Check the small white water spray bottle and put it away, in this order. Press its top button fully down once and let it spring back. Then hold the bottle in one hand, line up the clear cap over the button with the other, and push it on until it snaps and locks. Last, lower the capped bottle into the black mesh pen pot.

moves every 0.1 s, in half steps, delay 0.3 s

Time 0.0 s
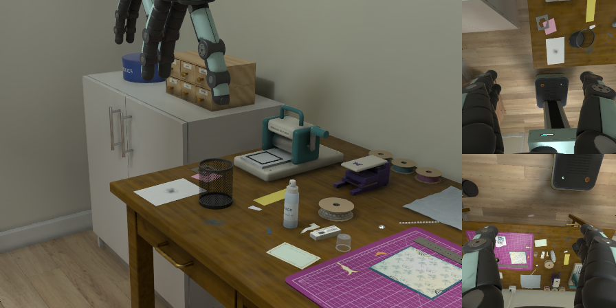C520 R485547466500600500441500581152t500408677i515590678m485590678e413454419 L447556606500600500559500419152t500592677i515409678m485409678e365471576

hold
R501502504t500504500i500497500m500497500 L503504494500500498500t500496500i500504500m500504500
R505506509t500507500i500493500m500493500 L510510487503502494500t500493500i500508500m500508500
R511512522500502500500t500510500i500490500m500490500 L522520473506504487500t500490500i500510500m500510500
R517520533t500510500i500489500m500489500 L535532455511506477500t500489500i500510500m500510500
R524528546500504498500t500509500i500490500m500490500 L543542442512508471500t500491500i500510500m500510500
R528534555502504498500t500507500i500490500m500490500 L548544436513508469500t500493500i500511500m500511500
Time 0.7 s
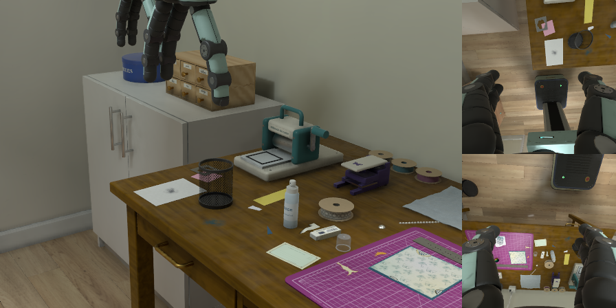C520 R486548468500600500442500581146t500415677i515583679m485583679e415454420 L450559603505600502558499418145t500585677i515417678m485417678e364470575

R534538561502504498500t500506499i500490499m500490499 L550546436515508468500t500494500i500511500m500511500
R535538566500506498500t500506499i500490499m500490499 L550548434515510466500t500494500i500511500m500511500
R533538563501506496500t500507500i500489500m500489500 L550548434515510468500t500493500i500511500m500511500
R532536561503504496500t500508500i500489500m500489500 L548546436514508470500t500493500i500511500m500511500
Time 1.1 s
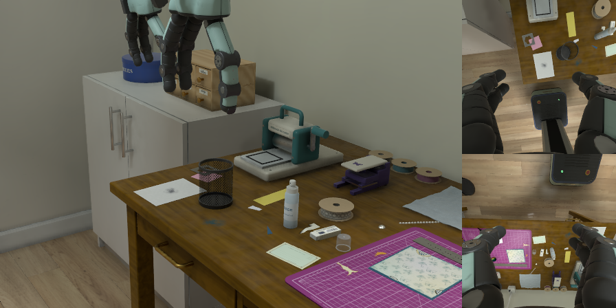C520 R492555479500600501444500583123t500425677i515570678m485570678e426458426 L460568591525596511552496415122t500575677i515430678m485430678e362466570

R528534555503504496500t500508500i500489500m500489500 L543542442512508471500t500492500i500511500m500511500
R522528544502504498500t500508500i500488500m500488500 L533534452510508475500t500492500i500511500m500511500
R517520535t500508500i500488500m500488500 L526526463507506481500t500491500i500512500m500512500e530502430
R516516531502502498500t500509500i500488500m500488500 L523522467507504483500t500491500i500505500m500505500e534506418
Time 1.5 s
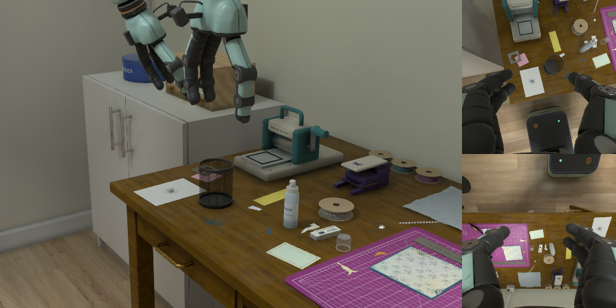C520 R499563492502600501447500585101t500434677i515557678m485557678e436463435 L471578578546587518546494411101t500566677i515443678m485443678e367465558

R516518531500502498500t500509500i500490500m500495500 L525524467506504485500t500491500i500505500m500505500e542512393
R518520531500502498500t500509500i500495500m500495500 L525526465508504485500t500491500i500503500m500503500e547524369
R519522535500502498500t500509500i500497500m500496500 L531528466511504481500t500491500e551538354
R519522535502504498500t500510500 L530528462509506479500t500499500i500503500m500503500e548550363
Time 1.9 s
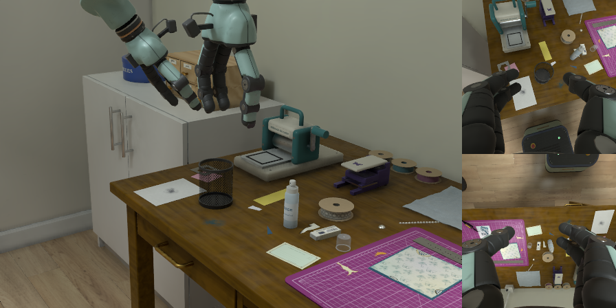C520 R502567499502600501449500586078t500444677i515544678m485545678e442466440 L476583570557580519541492409081t500556677i515452678m485452678e374466542

R521522537t500502500i500497500m500498500 L532526462509506479500t500500499i500501500m500501500e541556383
R522524544500504498500t500508499i500492499m500492499 L532532458511506479500t500498500e540564395
R523528548500504498500t500502500i500499500m500499500 L537534455511506477500t500494499i500504499m500504499e540570405
R525530550502504498500i500499500m500499500 L539538453512506475500t500487499i500509499m500509499e538576419
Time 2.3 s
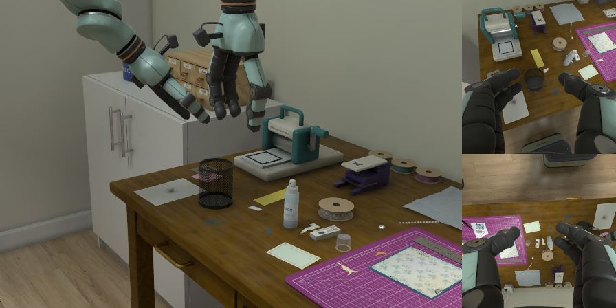C520 R507572507503600502451500587065t500454677i515541678m485541678e447471446 L483589563568570521537493407072t500550677i515455678m485455678e384475516

R527532550502504498500t500501500i500504500m500503500 L542542449512506471500t500499500i500499500m500499500e538580433
R528534555500504498500m500502500 L542546445512506471500t500501500i500497500m500497500e538584445
R532536559501504496500i500502500 L547548442514508470500e538586459
R534538561501504496500 L551554441514508470500t500502500i500498500m500498500e542594474
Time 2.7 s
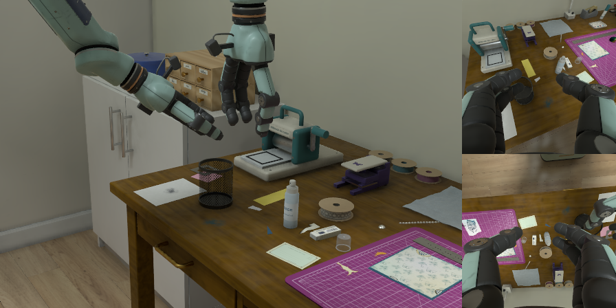C520 R512578517504600502454500589060t500457677i515539678m485539678e453478455 L491596552580555523531495405058t500541676i515460678m485460678e392490499

R534538561502506498500 L556562451512506471500
R532536561502506498500 L560568460510506475500
R526532554 L558570476507504483500
R524526546501502496500 L554564490504502488500
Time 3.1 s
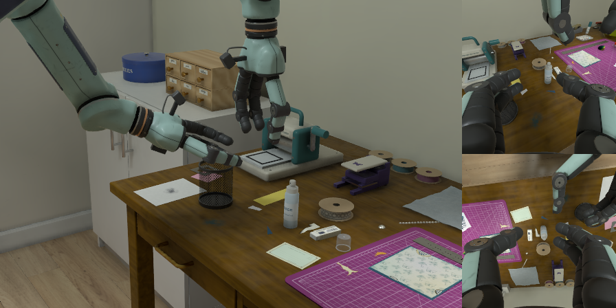C520 R519586530505600502457500590060t500458676i515541678m485540678e459488466 L503607541591535523525499403067t500546676i515456678m485456678e400510492

R517518533 L538548500501502494500e519568507
R511512522502502498500 L524532503
R505504509 L512514502
hold
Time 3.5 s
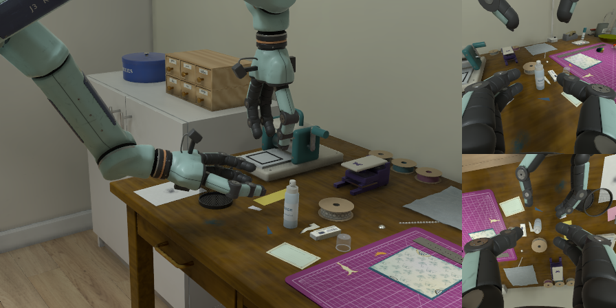C520 R524592540506600502459501591060t500458676i515541678m485540678e462497476 L514620538594526522523500403067t500546676i515456678m485456678e406530491

hold
hold
R500500500
hold
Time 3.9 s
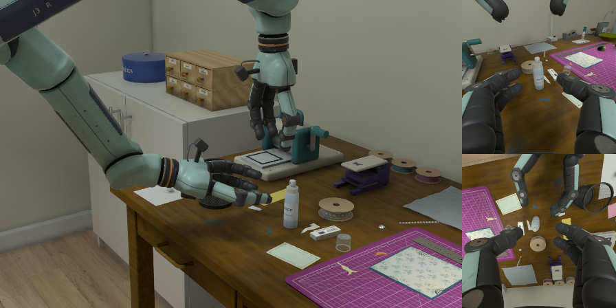C520 R525593541506600503459500591060t500458676i515541678m485540678e462498477 L515622538594526522522500403067t500546676i515456678m485456678e407532491

hold
L508506503t500497500i500503500m500503500
L520516505t500495500i500505500m500505500
L533528509
L543534512t500495500i500505500m500505500
L543534512t500495500i500505500m500505500
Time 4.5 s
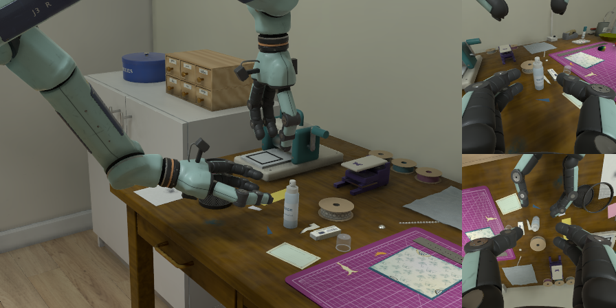C520 R525593541506600503459500591060t500458676i515541678m485540678e462498476 L517624538594526522523500403064t500544676i515458678m485458678e408534493

L539526510t500495500i500505500m500505500e510546518
L535518509t500495500i500505500m500505500e508540515
L533516507t500495500i500505500m500505500e507530519
L529512508t500495500i500505500m500505500
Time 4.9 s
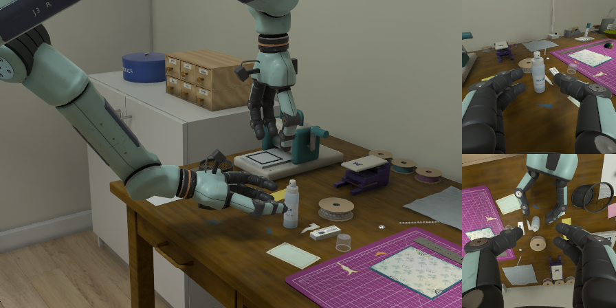C520 R525593541506600503459500591060t500458676i515541678m485540678e462498476 L526630541594526522523500403052t500538677i515463678m485463678e410544498

L521508505t500495500i500505500m500505500
L512502502t500495500i500505500m500505500
Lt500495500i500505500m500505500
Lt500495500i500505500m500505500
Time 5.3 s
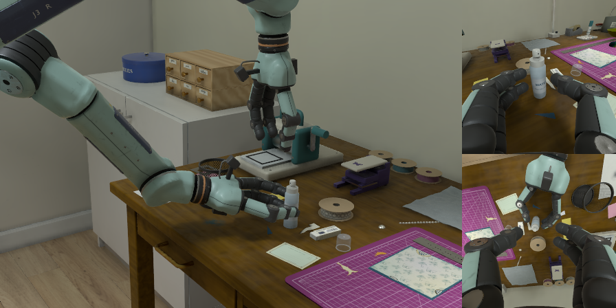C520 R525593541506600503459500591060t500458676i515541678m485540678e462499476 L532633542594526522523500403041t500532677i515469678m485469678e412550501

Lt500495500i500505500m500505500
L500500500t500495500i500505500m500505500
Lt500495500i500505500m500505500
Lt500496499i500503499m500503499
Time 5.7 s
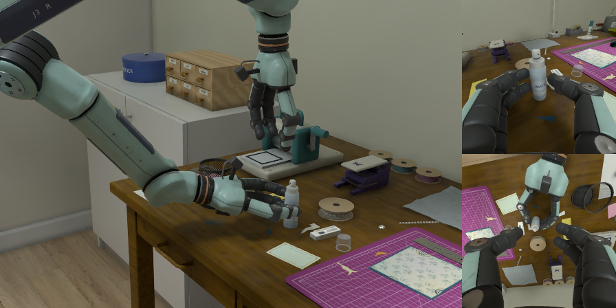C520 R525593541506600503459500591060t500458676i515541678m485540678e462499476 L533633542594526522523500403029t500526676i515475678m485475678e412550502

Lt500487495i500509497m500509497
Lt500479491i500516494m500516494
Lt500476489i500518493m500518493
R500502502 Li500519493m500519493
R503508507 L500496500
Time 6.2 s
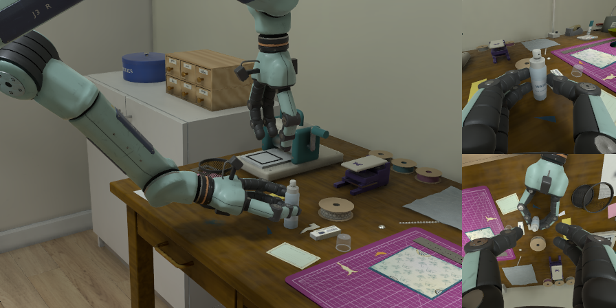C520 R525593541506600503459500591060t500458676i515541678m485540678e462499476 L533633542594526522523500403024t500523676i515477678m485477678e412550502

R508518515 L500492500t500478491
R513530524 L500490500
R515542533 L500490500
R517548537
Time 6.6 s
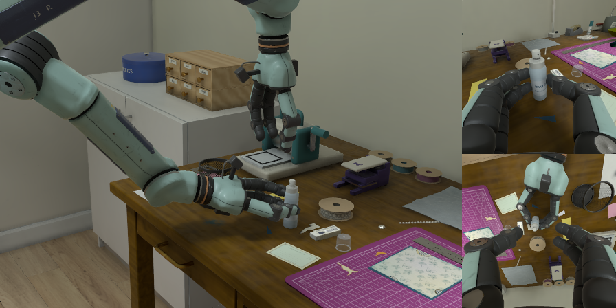C520 R525595543506600503459500591060t500458676i515541678m485540678e463501478 L533633542594526522522500403023t500523676i515477678m485477678e412549502

R517546537
R514534530
R509524522
R505512511
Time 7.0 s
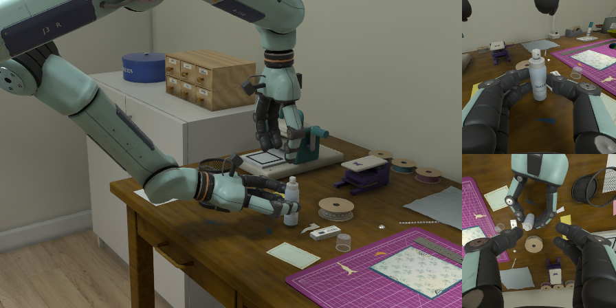C520 R529604550506600503459500591060t500458676i515541678m485540678e465513486 L533631542594526522522500403023t500523676i515477678m485477678e412548502

hold
hold
R500498500
hold
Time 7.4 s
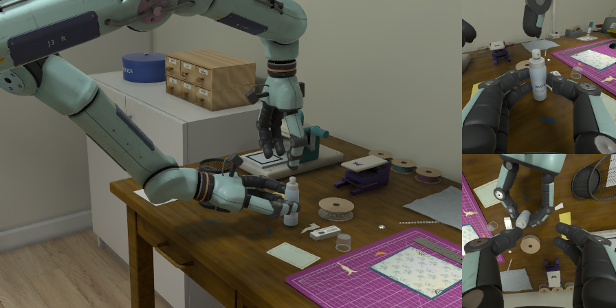C520 R530607553506600503459500591060t500458676i515541678m485540678e465518489 L533631542594526522523500403023t500523676i515477678m485477678e412548502

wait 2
R500508500
R500516500
R500522500
R500522500
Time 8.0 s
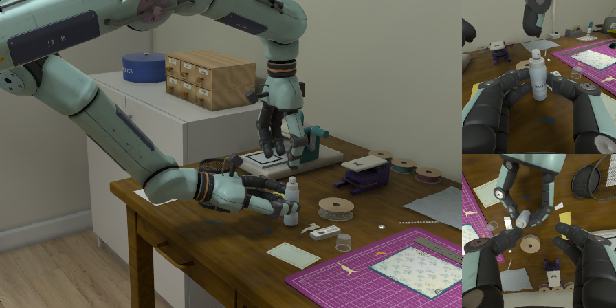C520 R530608553506600503459500591060t500458676i515541678m485540678e465518489 L533631542594526522523500403023t500523676i515477678m485477678e412548502

R500520500
R500520500
R498522500
R498524500t500500501
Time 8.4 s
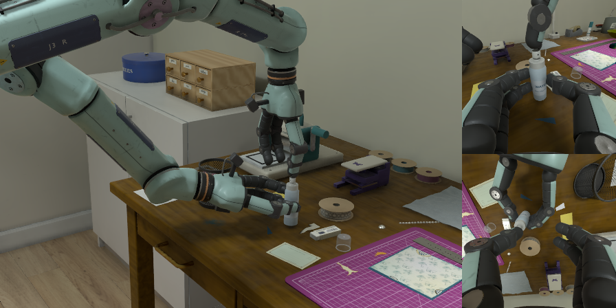C520 R531612553506600503459500591060t500458676i515541678m485540678e465520490 L533632542594526522523500403023t500523676i515477678m485477678e412548502

R498526500
R498526500t500499501
R498524500 L502486498
hold
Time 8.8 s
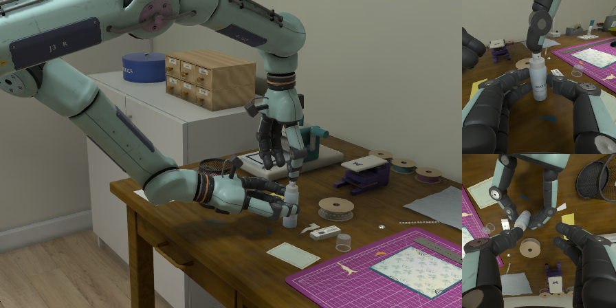C520 R531614553507600502460501591059t500459676i515541678m485540678e465521490 L533633542594527522523500403023t500523676i515477678m485477678e412549502

Rt500499502
hold
Rt500499502
Rt500499502
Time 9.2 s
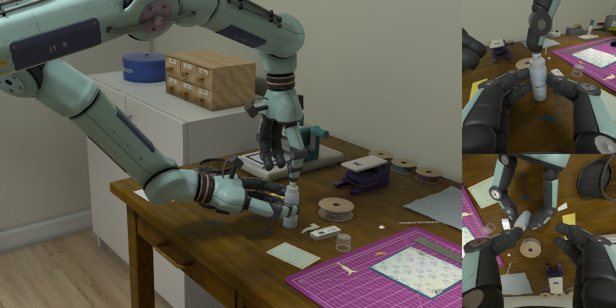C520 R531614553508600501460502591060t500458676i515541678m485540678e465522491 L533633542594527522523500403023t500523676i515477678m485477678e412549502

hold
hold
R496514497
R496500497
R498480498
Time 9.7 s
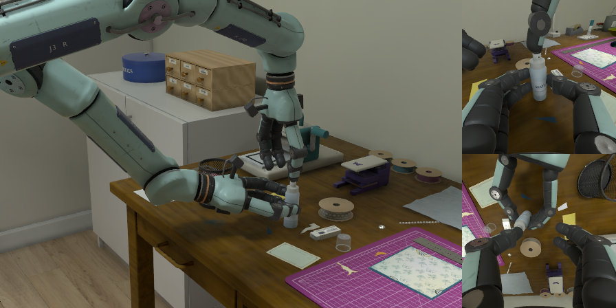C520 R531614553508600501460503591060t500458677i515541678m485540678e465522492 L533633542594527522523500403023t500523676i515477678m485477678e412549502

R501464494
R515462480506500501500
R532464460504500499500t500501499
R549480440505500495500
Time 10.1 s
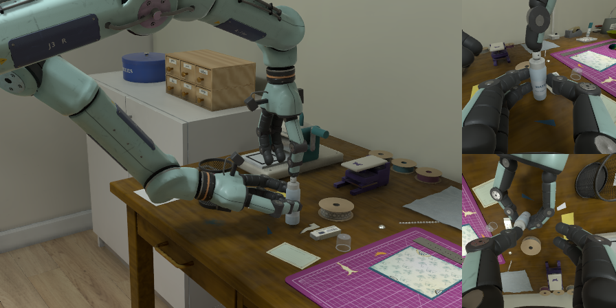C520 R531609553507600502459501591061t500457678i515541678m485540678e465519490 L534630542594525521522500402023t500523676i515477678m485477678e412548502

R561500426505500493500
R566516421503500492500
R566528423503500494500
R561544428503500496500
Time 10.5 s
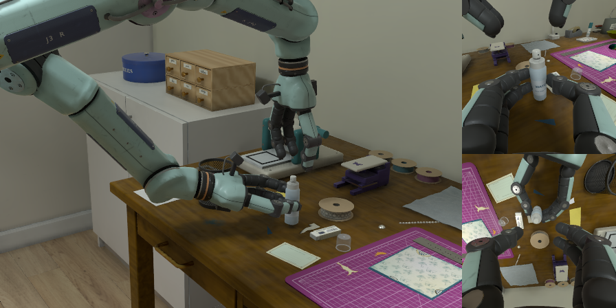C520 R540605541511599505459500591060t500458677i515541678m485540678e468514481 L533631542594526522522500403023t500523676i515477678m485477678e412548502

R556558433
R549564442501500496500
R537562455
R525544469
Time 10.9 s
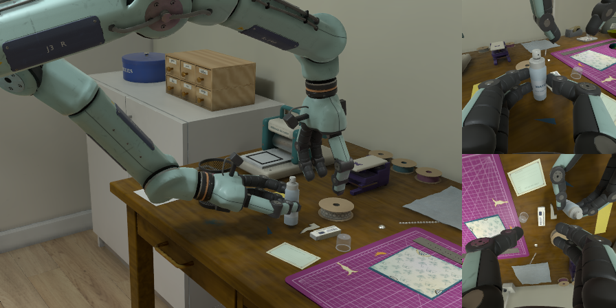C520 R553614526513599506459499591060t500458677i515541678m485540678e474521473 L533631542594526522522500403023t500523676i515477678m485477678e412548502

R517528482
R507512493
R502504498
R500498500
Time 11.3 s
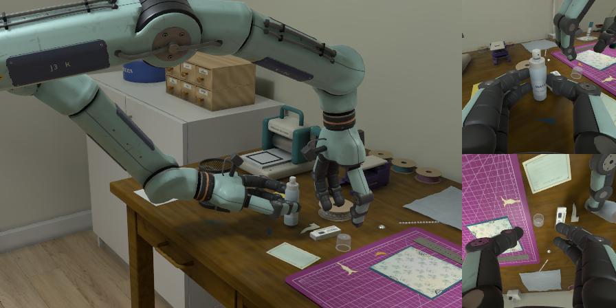C520 R560624518514599507459500591060t500458677i515541678m485540678e476530470 L533631542594526522523500403023t500523676i515477678m485477678e412548502

hold
hold
R500510502t500504499i500497500m500497500
R500522502t500506499i500495500m500495500
R500538502
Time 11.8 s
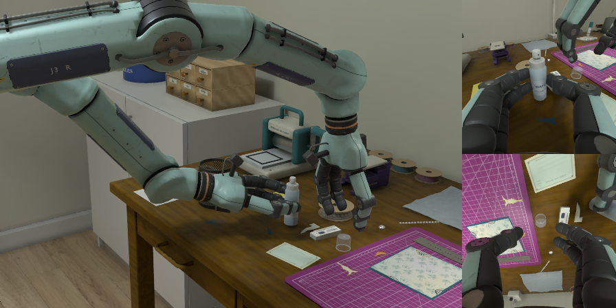C520 R560625518515599506459500591060t500458677i515541678m485540678e476530470 L533631542594526522523500403023t500523676i515477678m485477678e412548502

R500544502t500505500i500495500m500495500
R500544500t500504500i500495500m500495500
R500538500t500504500
R500532500t500504500i500496500m500496500
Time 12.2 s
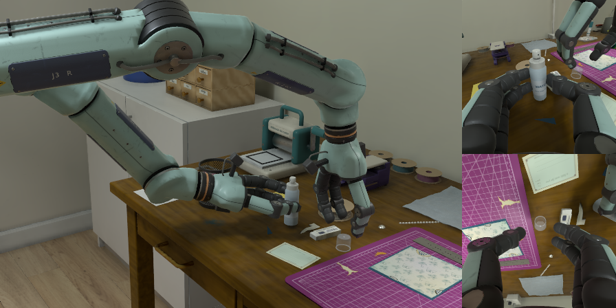C520 R560631518514599506459500591050t500464676i515536678m485536678e477535471 L533631542594526522522500403023t500523676i515477678m485477678e412548502

R500524500t500504500i500496500m500496500
R500512500t500504500i500496500m500496500
Rt500504500i500496500m500496500
Rt500504500i500496500m500496500
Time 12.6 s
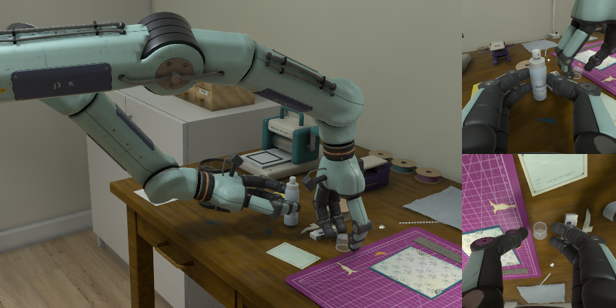C520 R560639518514599506459500591040t500469676i515531678m485531678e477540472 L533631542594526522523500403023t500523676i515477678m485477678e412548502

Rt500504500i500496500m500496500
R500500500t500504500i500496500m500496500
Rt500504500i500496500m500496500
Rt500504500i500496500m500496500
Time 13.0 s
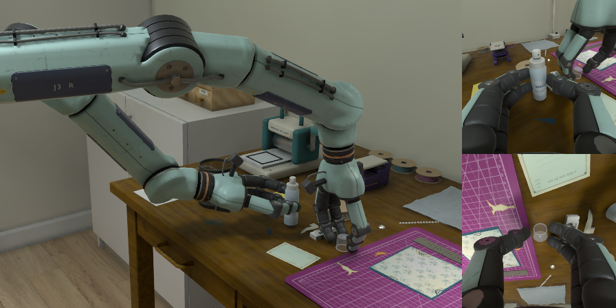C520 R560639518515599506459500591030t500474676i515526678m485526678e477540472 L533631542594526522523500403023t500523676i515477678m485477678e412548502

Rt500504500i500496500m500496500
Rt500504500i500496500m500496500
Rt500499500i500501500m500501500
Rt500505498i500496499m500496499
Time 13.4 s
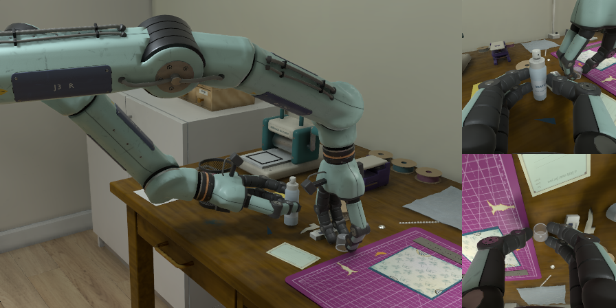C520 R560639518515599506459500591022t500478676i515522678m485522678e477540472 L533631542594526522523500403023t500523676i515477678m485477678e412548502

Rt500511496i500492497m500492497
Rt500515494i500488496m500488496
hold
R500498500t500513495i500489496m500488496
R500488500 L500496500
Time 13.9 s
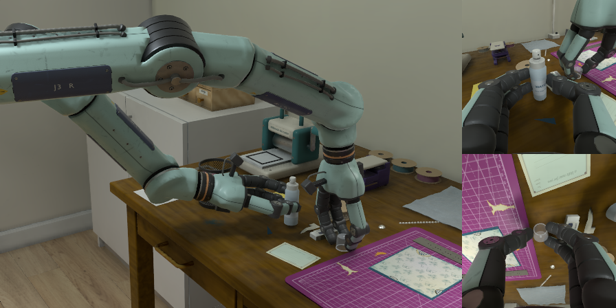C520 R560639518515599506459500591019t500480676i515521678m485521678e477540472 L533631542594526522523500403023t500523676i515477678m485477678e412548502

R500474502 L498490500
R497452504 L498482500
R495436505 L500478500
R486426510 L500474500
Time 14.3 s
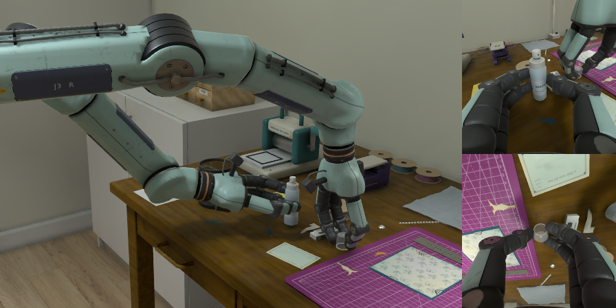C520 R560637518515599507459500591018t500480675i515520677m485520677e477538472 L533631542594526522523500403023t500523676i515477678m485477678e412547502

R479422519e491438495 L500474500
R469416530e488436498 L500474502e499480490
R460414537 L500474502
R456412540500500502500 L498474500500500502500
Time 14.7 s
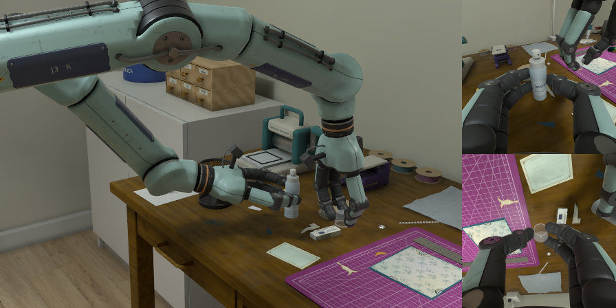C520 R558622521515599507459500591018t500480675i515520677m485520677e476526471 L533626542594526522522500403023t500523676i515477678m485477678e412543501

R458410540 L498476498
R458414540 L500482498
R456424542 L500488500
R451450545 L500494502
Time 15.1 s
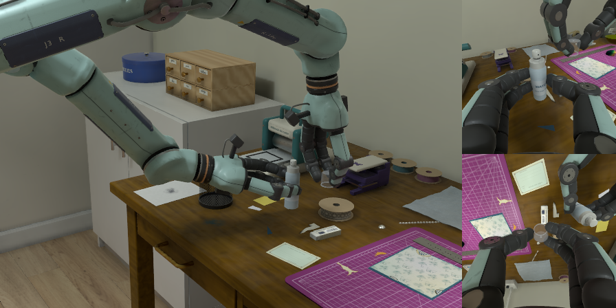C520 R549603529515599507459500591018t500480675i515520677m485520677e471512472 L533620542594527522522500403023t500523676i515477678m485477678e411538500

R451480547
R460506539
R472518526 L500500500
R486522514
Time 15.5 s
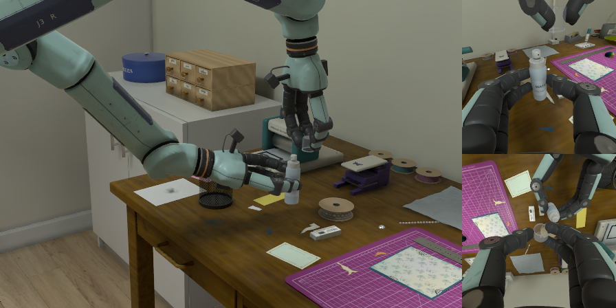C520 R539592538515599507459500591018t500480675i515520677m485520677e465503475 L533619542594527522522500403023t500523676i515477678m485477678e411537500

R495522505
R498514500
hold
R500498500
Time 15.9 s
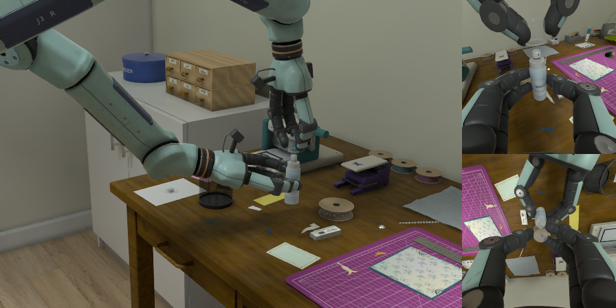C520 R535596542514599506459500591018t500480675i515520677m485520677e465503477 L533619542594527522522500403023t500523676i515477678m485477678e411537500

hold
hold
hold
hold
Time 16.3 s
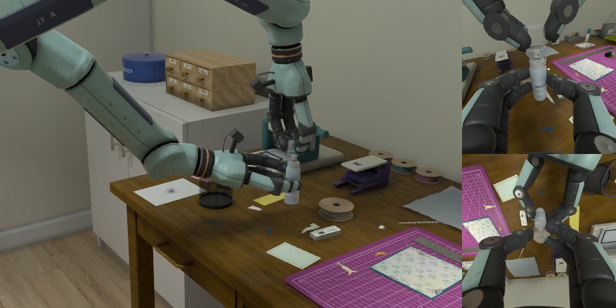C520 R535597542514599506459500591018t500480675i515520677m485520677e465503477 L533619542594527522522500403023t500523676i515477678m485477678e411537500

R500508500
R500516500502500502500
R498520498
R500516498502500500500
R498514500
R498512502
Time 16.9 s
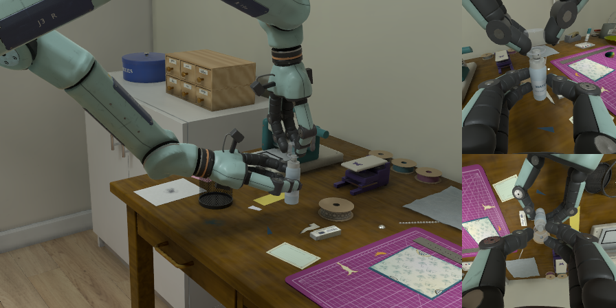C520 R535599542513599507459499591018t500480675i515520677m485520677e466505477 L533619542594527522522500403023t500523676i515477678m485477678e411537500

R498512502
R500510500
R500506500
hold
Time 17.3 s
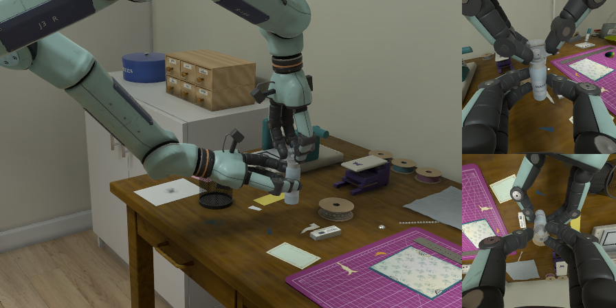C520 R535602542513599508459498591018t500480675i515520677m485520677e466506477 L533619542594527522522500403023t500523676i515477678m485477678e411537500

R500500500
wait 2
R500504500
R500510500
R500516500
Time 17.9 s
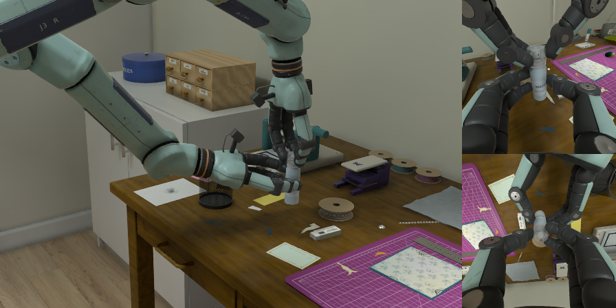C520 R535603542513599508459498591018t500480675i515520677m485520677e467506477 L533619542594527522522500403023t500523676i515477678m485477678e411537500

R500520500
R498522498
R498522498
R498520498
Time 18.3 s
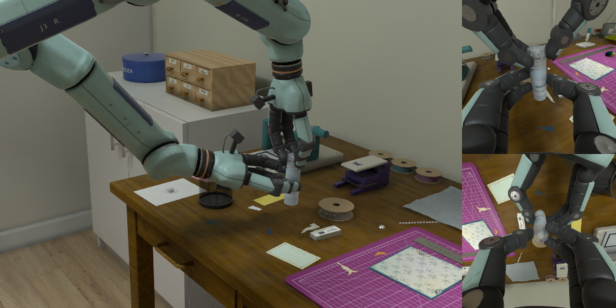C520 R535605542514599508459498591018t500480675i515520677m485520677e467507477 L533620542594528522523500403023t500523676i515477678m485477678e411537501

hold
hold
hold
hold
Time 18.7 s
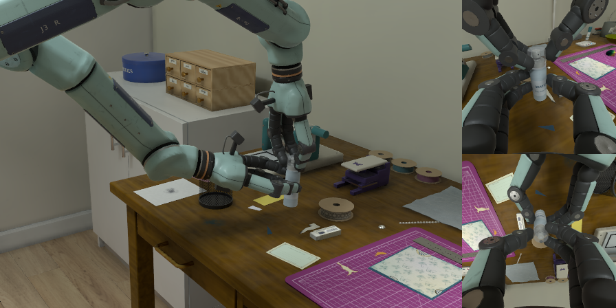C520 R535606542514599508459498591018t500480675i515520677m485520677e467507477 L533620543594528522523500403023t500523676i515477678m485477678e411537501

hold
R496510497
R496502497 L500490498502500498500
R498496498
R498494500
R498496502
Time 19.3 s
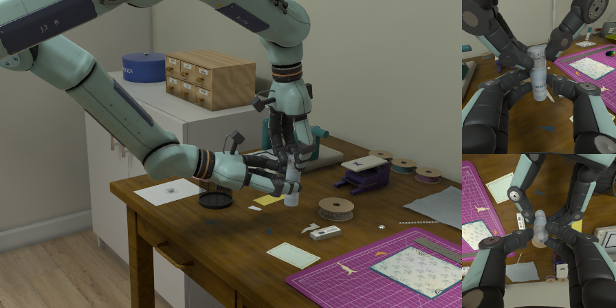C520 R535605542514599508459498591018t500480675i515520677m485520677e467507477 L533619542594527522523500403023t500523676i515477678m485477678e411537500

L496504501
hold
hold
hold
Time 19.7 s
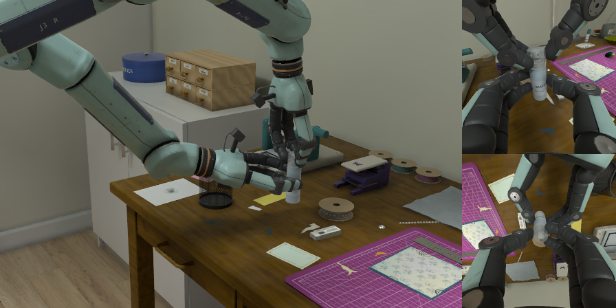C520 R535603542514599508459498591018t500480676i515520677m485520677e466506477 L533618542594527522522501403023t500523676i515477678m485477678e411537500

hold
R500500500 Lt500483493i500514495m500514495
R500502500 Lt500494498i500505499m500505499
Lt500501500i500499500m500499500
hold
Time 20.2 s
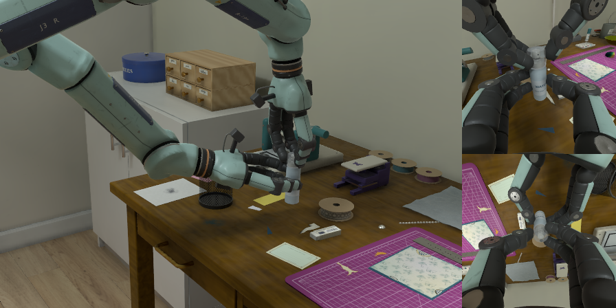C520 R535604542513599508459498591018t500480676i515520677m485520677e467506477 L533619542594527522523501403023t500523676i515477678m485477678e411537500

Lt500501500i500499500m500499500
L498500500
L486496498t500503500i500498500m500497500
L473492494t500507500i500493500m500493500
L453488489t500511500i500490500m500490500
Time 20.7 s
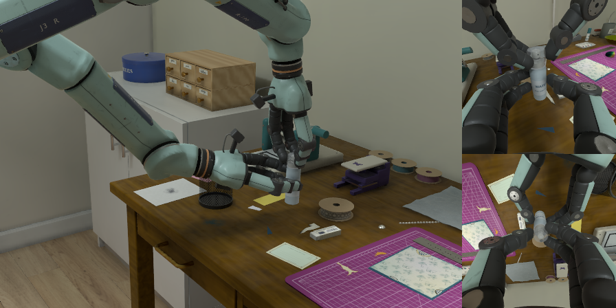C520 R535604542513599508459498591018t500480676i515520677m485520677e467507477 L533619542594527522523501403028t500525676i515475678m485475678e411537500

L440482481t500512500i500488500m500489500e481458467
L446472466t500512500i500489500m500488500e472456454
R498498500 L463460446t500509500i500492500e469462447
R491492505 L486454431498500498500e467464449
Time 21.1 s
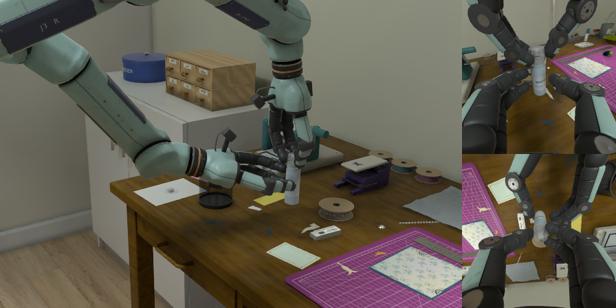C520 R535604542513599508459498591018t500480676i515520677m485520677e467507477 L525617541594527522523501403043t500533676i515467678m485468678e408530496

R480484513 L502454428e469476451
R462470527 L508464445
R446458539 L507476465
R433452547e477464507 L502488484
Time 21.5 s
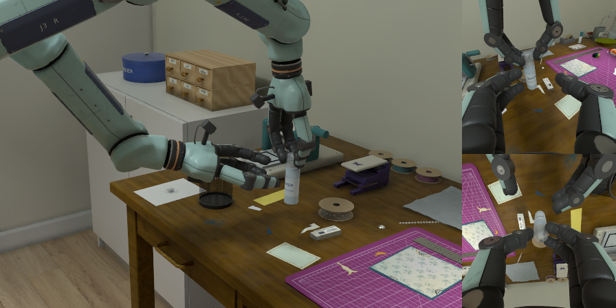C520 R534603543513599508459498591018t500480676i515520677m485520677e466505477 L519609529594526521522500403063t500543676i515458678m485458678e401523485

R428452548e484472498
R426460550e488480500
R426470552e492488503
R424484554e497500504
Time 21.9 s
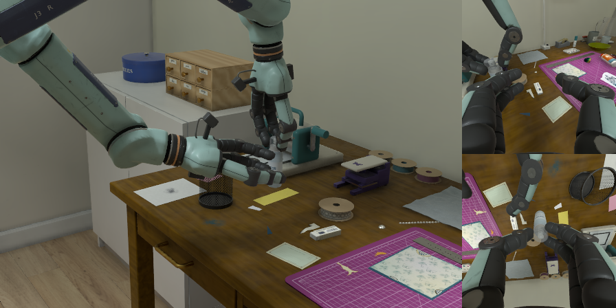C520 R522595551514599508459498591018t500480676i515520677m485520677e461498478 L520604522594526522523500403063t500544676i515458678m485458678e399521482

R426494550500500500500e503510505
R428502548e505516509
R433502547502500500500e505518511 L500500500
R448502535e507518509
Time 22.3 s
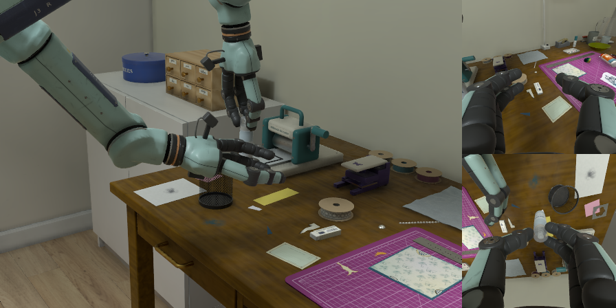C520 R506589562514599508459499591018t500480676i515520677m485520677e460497479 L520604522594526522522500403063t500544676i515458678m485458678e399521482

R469502522e507516505
R486502510e506510501
hold
R498500500
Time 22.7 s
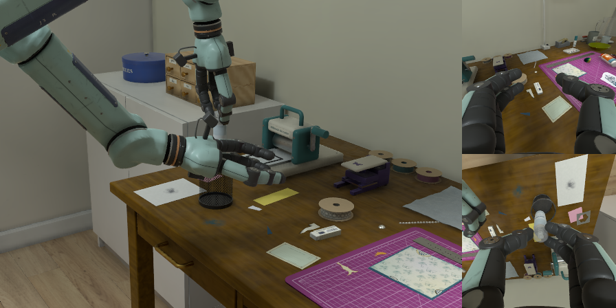C520 R494590570514599508459498591018t500480676i515520677m485520677e461500481 L520604522594526522522500403063t500544676i515458678m485458678e399521482

hold
hold
hold
R500508502
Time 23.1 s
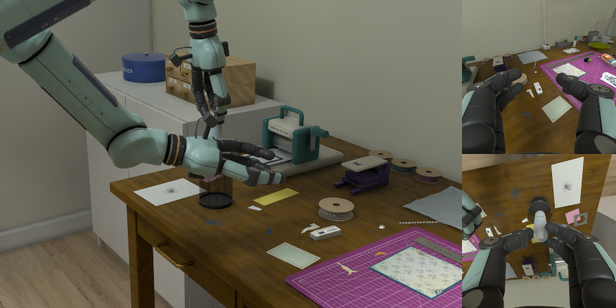C520 R493590571514599509459498591018t500480676i515520677m485520677e462501481 L520605522594526522522500403063t500544676i515458678m485458678e399521482

R500522502
R500544502
R502560502500500498500
R500570502
R500572500
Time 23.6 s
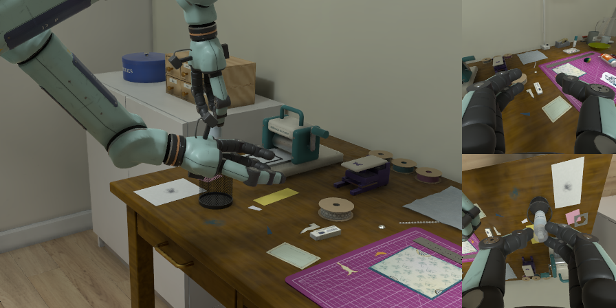C520 R493593571514599508459498591018t500480676i515520677m485520677e462503482 L520605522594526522522500403063t500544676i515458678m485458678e399521482

R500568498e516540504
R500558498
R498540500
R500524502
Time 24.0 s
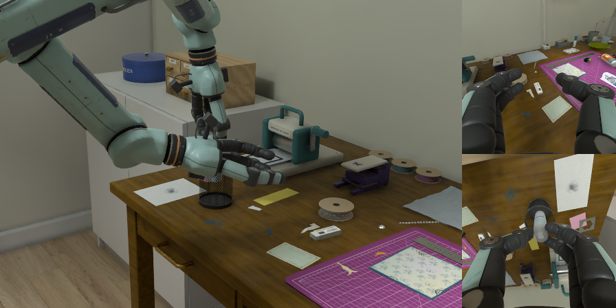C520 R493608572515599508459498591018t500480676i515520677m485520677e465510484 L520605522594526522522500403063t500544676i515458678m485458678e399521482

R498516500
R500514500
hold
hold
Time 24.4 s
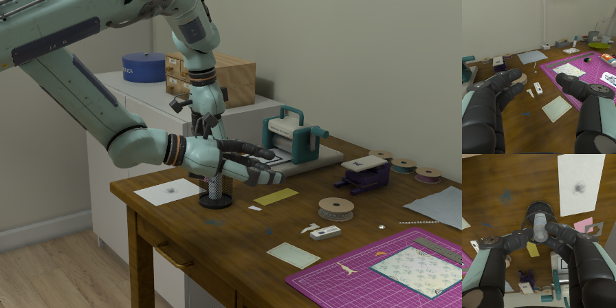C520 R493616572515599508459498591018t500480676i515520677m485520677e466514485 L520604522594526522522500403063t500544676i515458678m485458678e399521482

hold
hold
Rt500507498i500495499m500495499
Rt500500499i500499500m500499500
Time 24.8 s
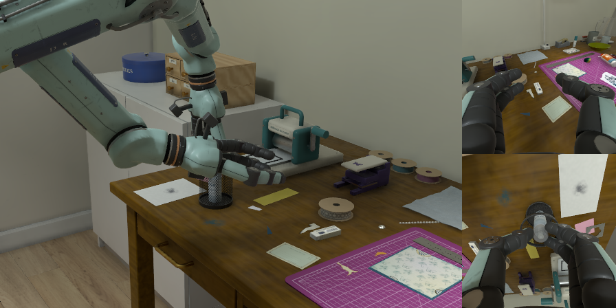C520 R493617572515599509459498591019t500479676i515521677m485521678e466515485 L520605522594526522522500403063t500544676i515458678m485458678e399521482

Rt500499500i500501500m500501500
hold
Rt500499500i500501500m500501500
R500498500i500501500m500501500
R500488500t500496500i500505500m500505500
R500476500t500496500i500505500
R500462500
R500450500t500497500
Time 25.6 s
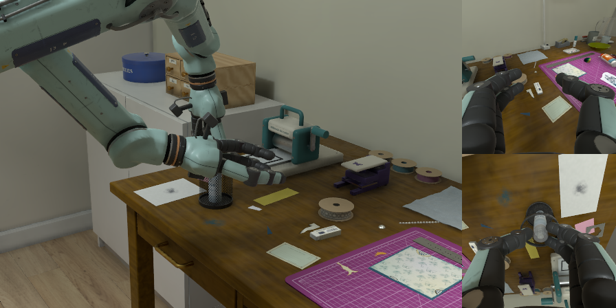C520 R493617571515599509459498591024t500476676i515523677m485523678e466514485 L520605522594526522522500403063t500544676i515458678m485458678e399521482

R500428502
R500408502e486458488
R498400500t500499501i500501501e486458488
R500410498
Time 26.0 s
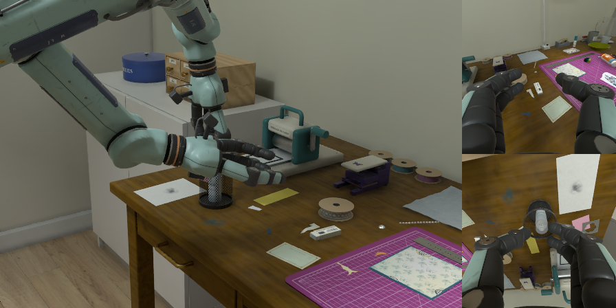C520 R493606572515599509459498591032t500472676i515527677m485527678e464508484 L520605522594526522522500403063t500544676i515458678m485458678e399521482

R500434500m500501500
R500458502e494488497
R500482502e502502498
Re502502500
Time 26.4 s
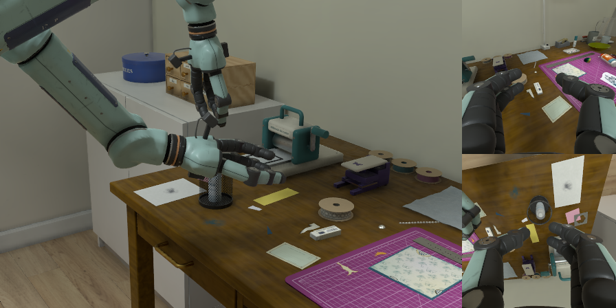C520 R493587571515598509459498591034t500471677i515528678m485527678e461500481 L520605522594526522522500403063t500544676i515458678m485458678e399521482

R500500500
hold
hold
hold
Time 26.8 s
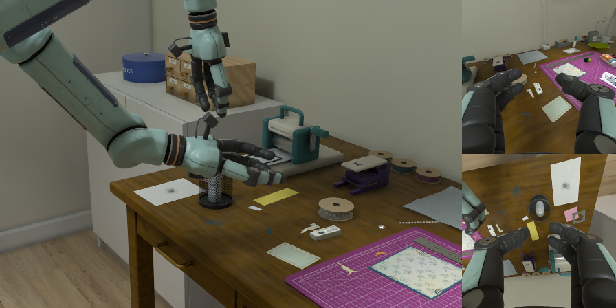C520 R493585572515599509459498591034t500471677i515528678m485528678e461500481 L520605522594526522522500403063t500544676i515458678m485458678e399521482

hold
hold
hold
hold
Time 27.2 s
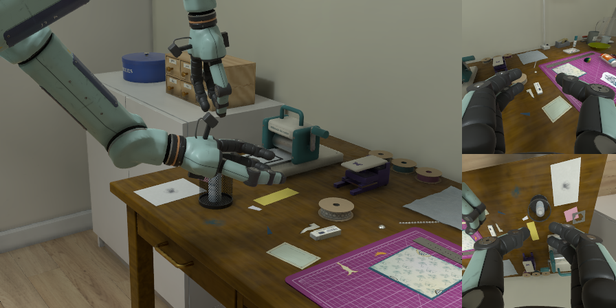C520 R493585572515599509459498591034t500471677i515528678m485528678e461500481 L520605522594526522522500403063t500544676i515458678m485458678e399521482

hold
hold
hold
hold
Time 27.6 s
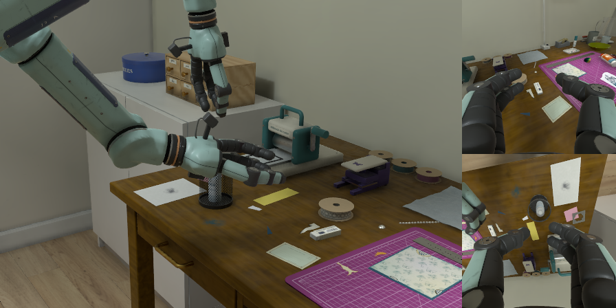C520 R493585572515599509459498591034t500471677i515528678m485528678e461500481 L520605522594526522522500403063t500544676i515458678m485458678e399521482

done
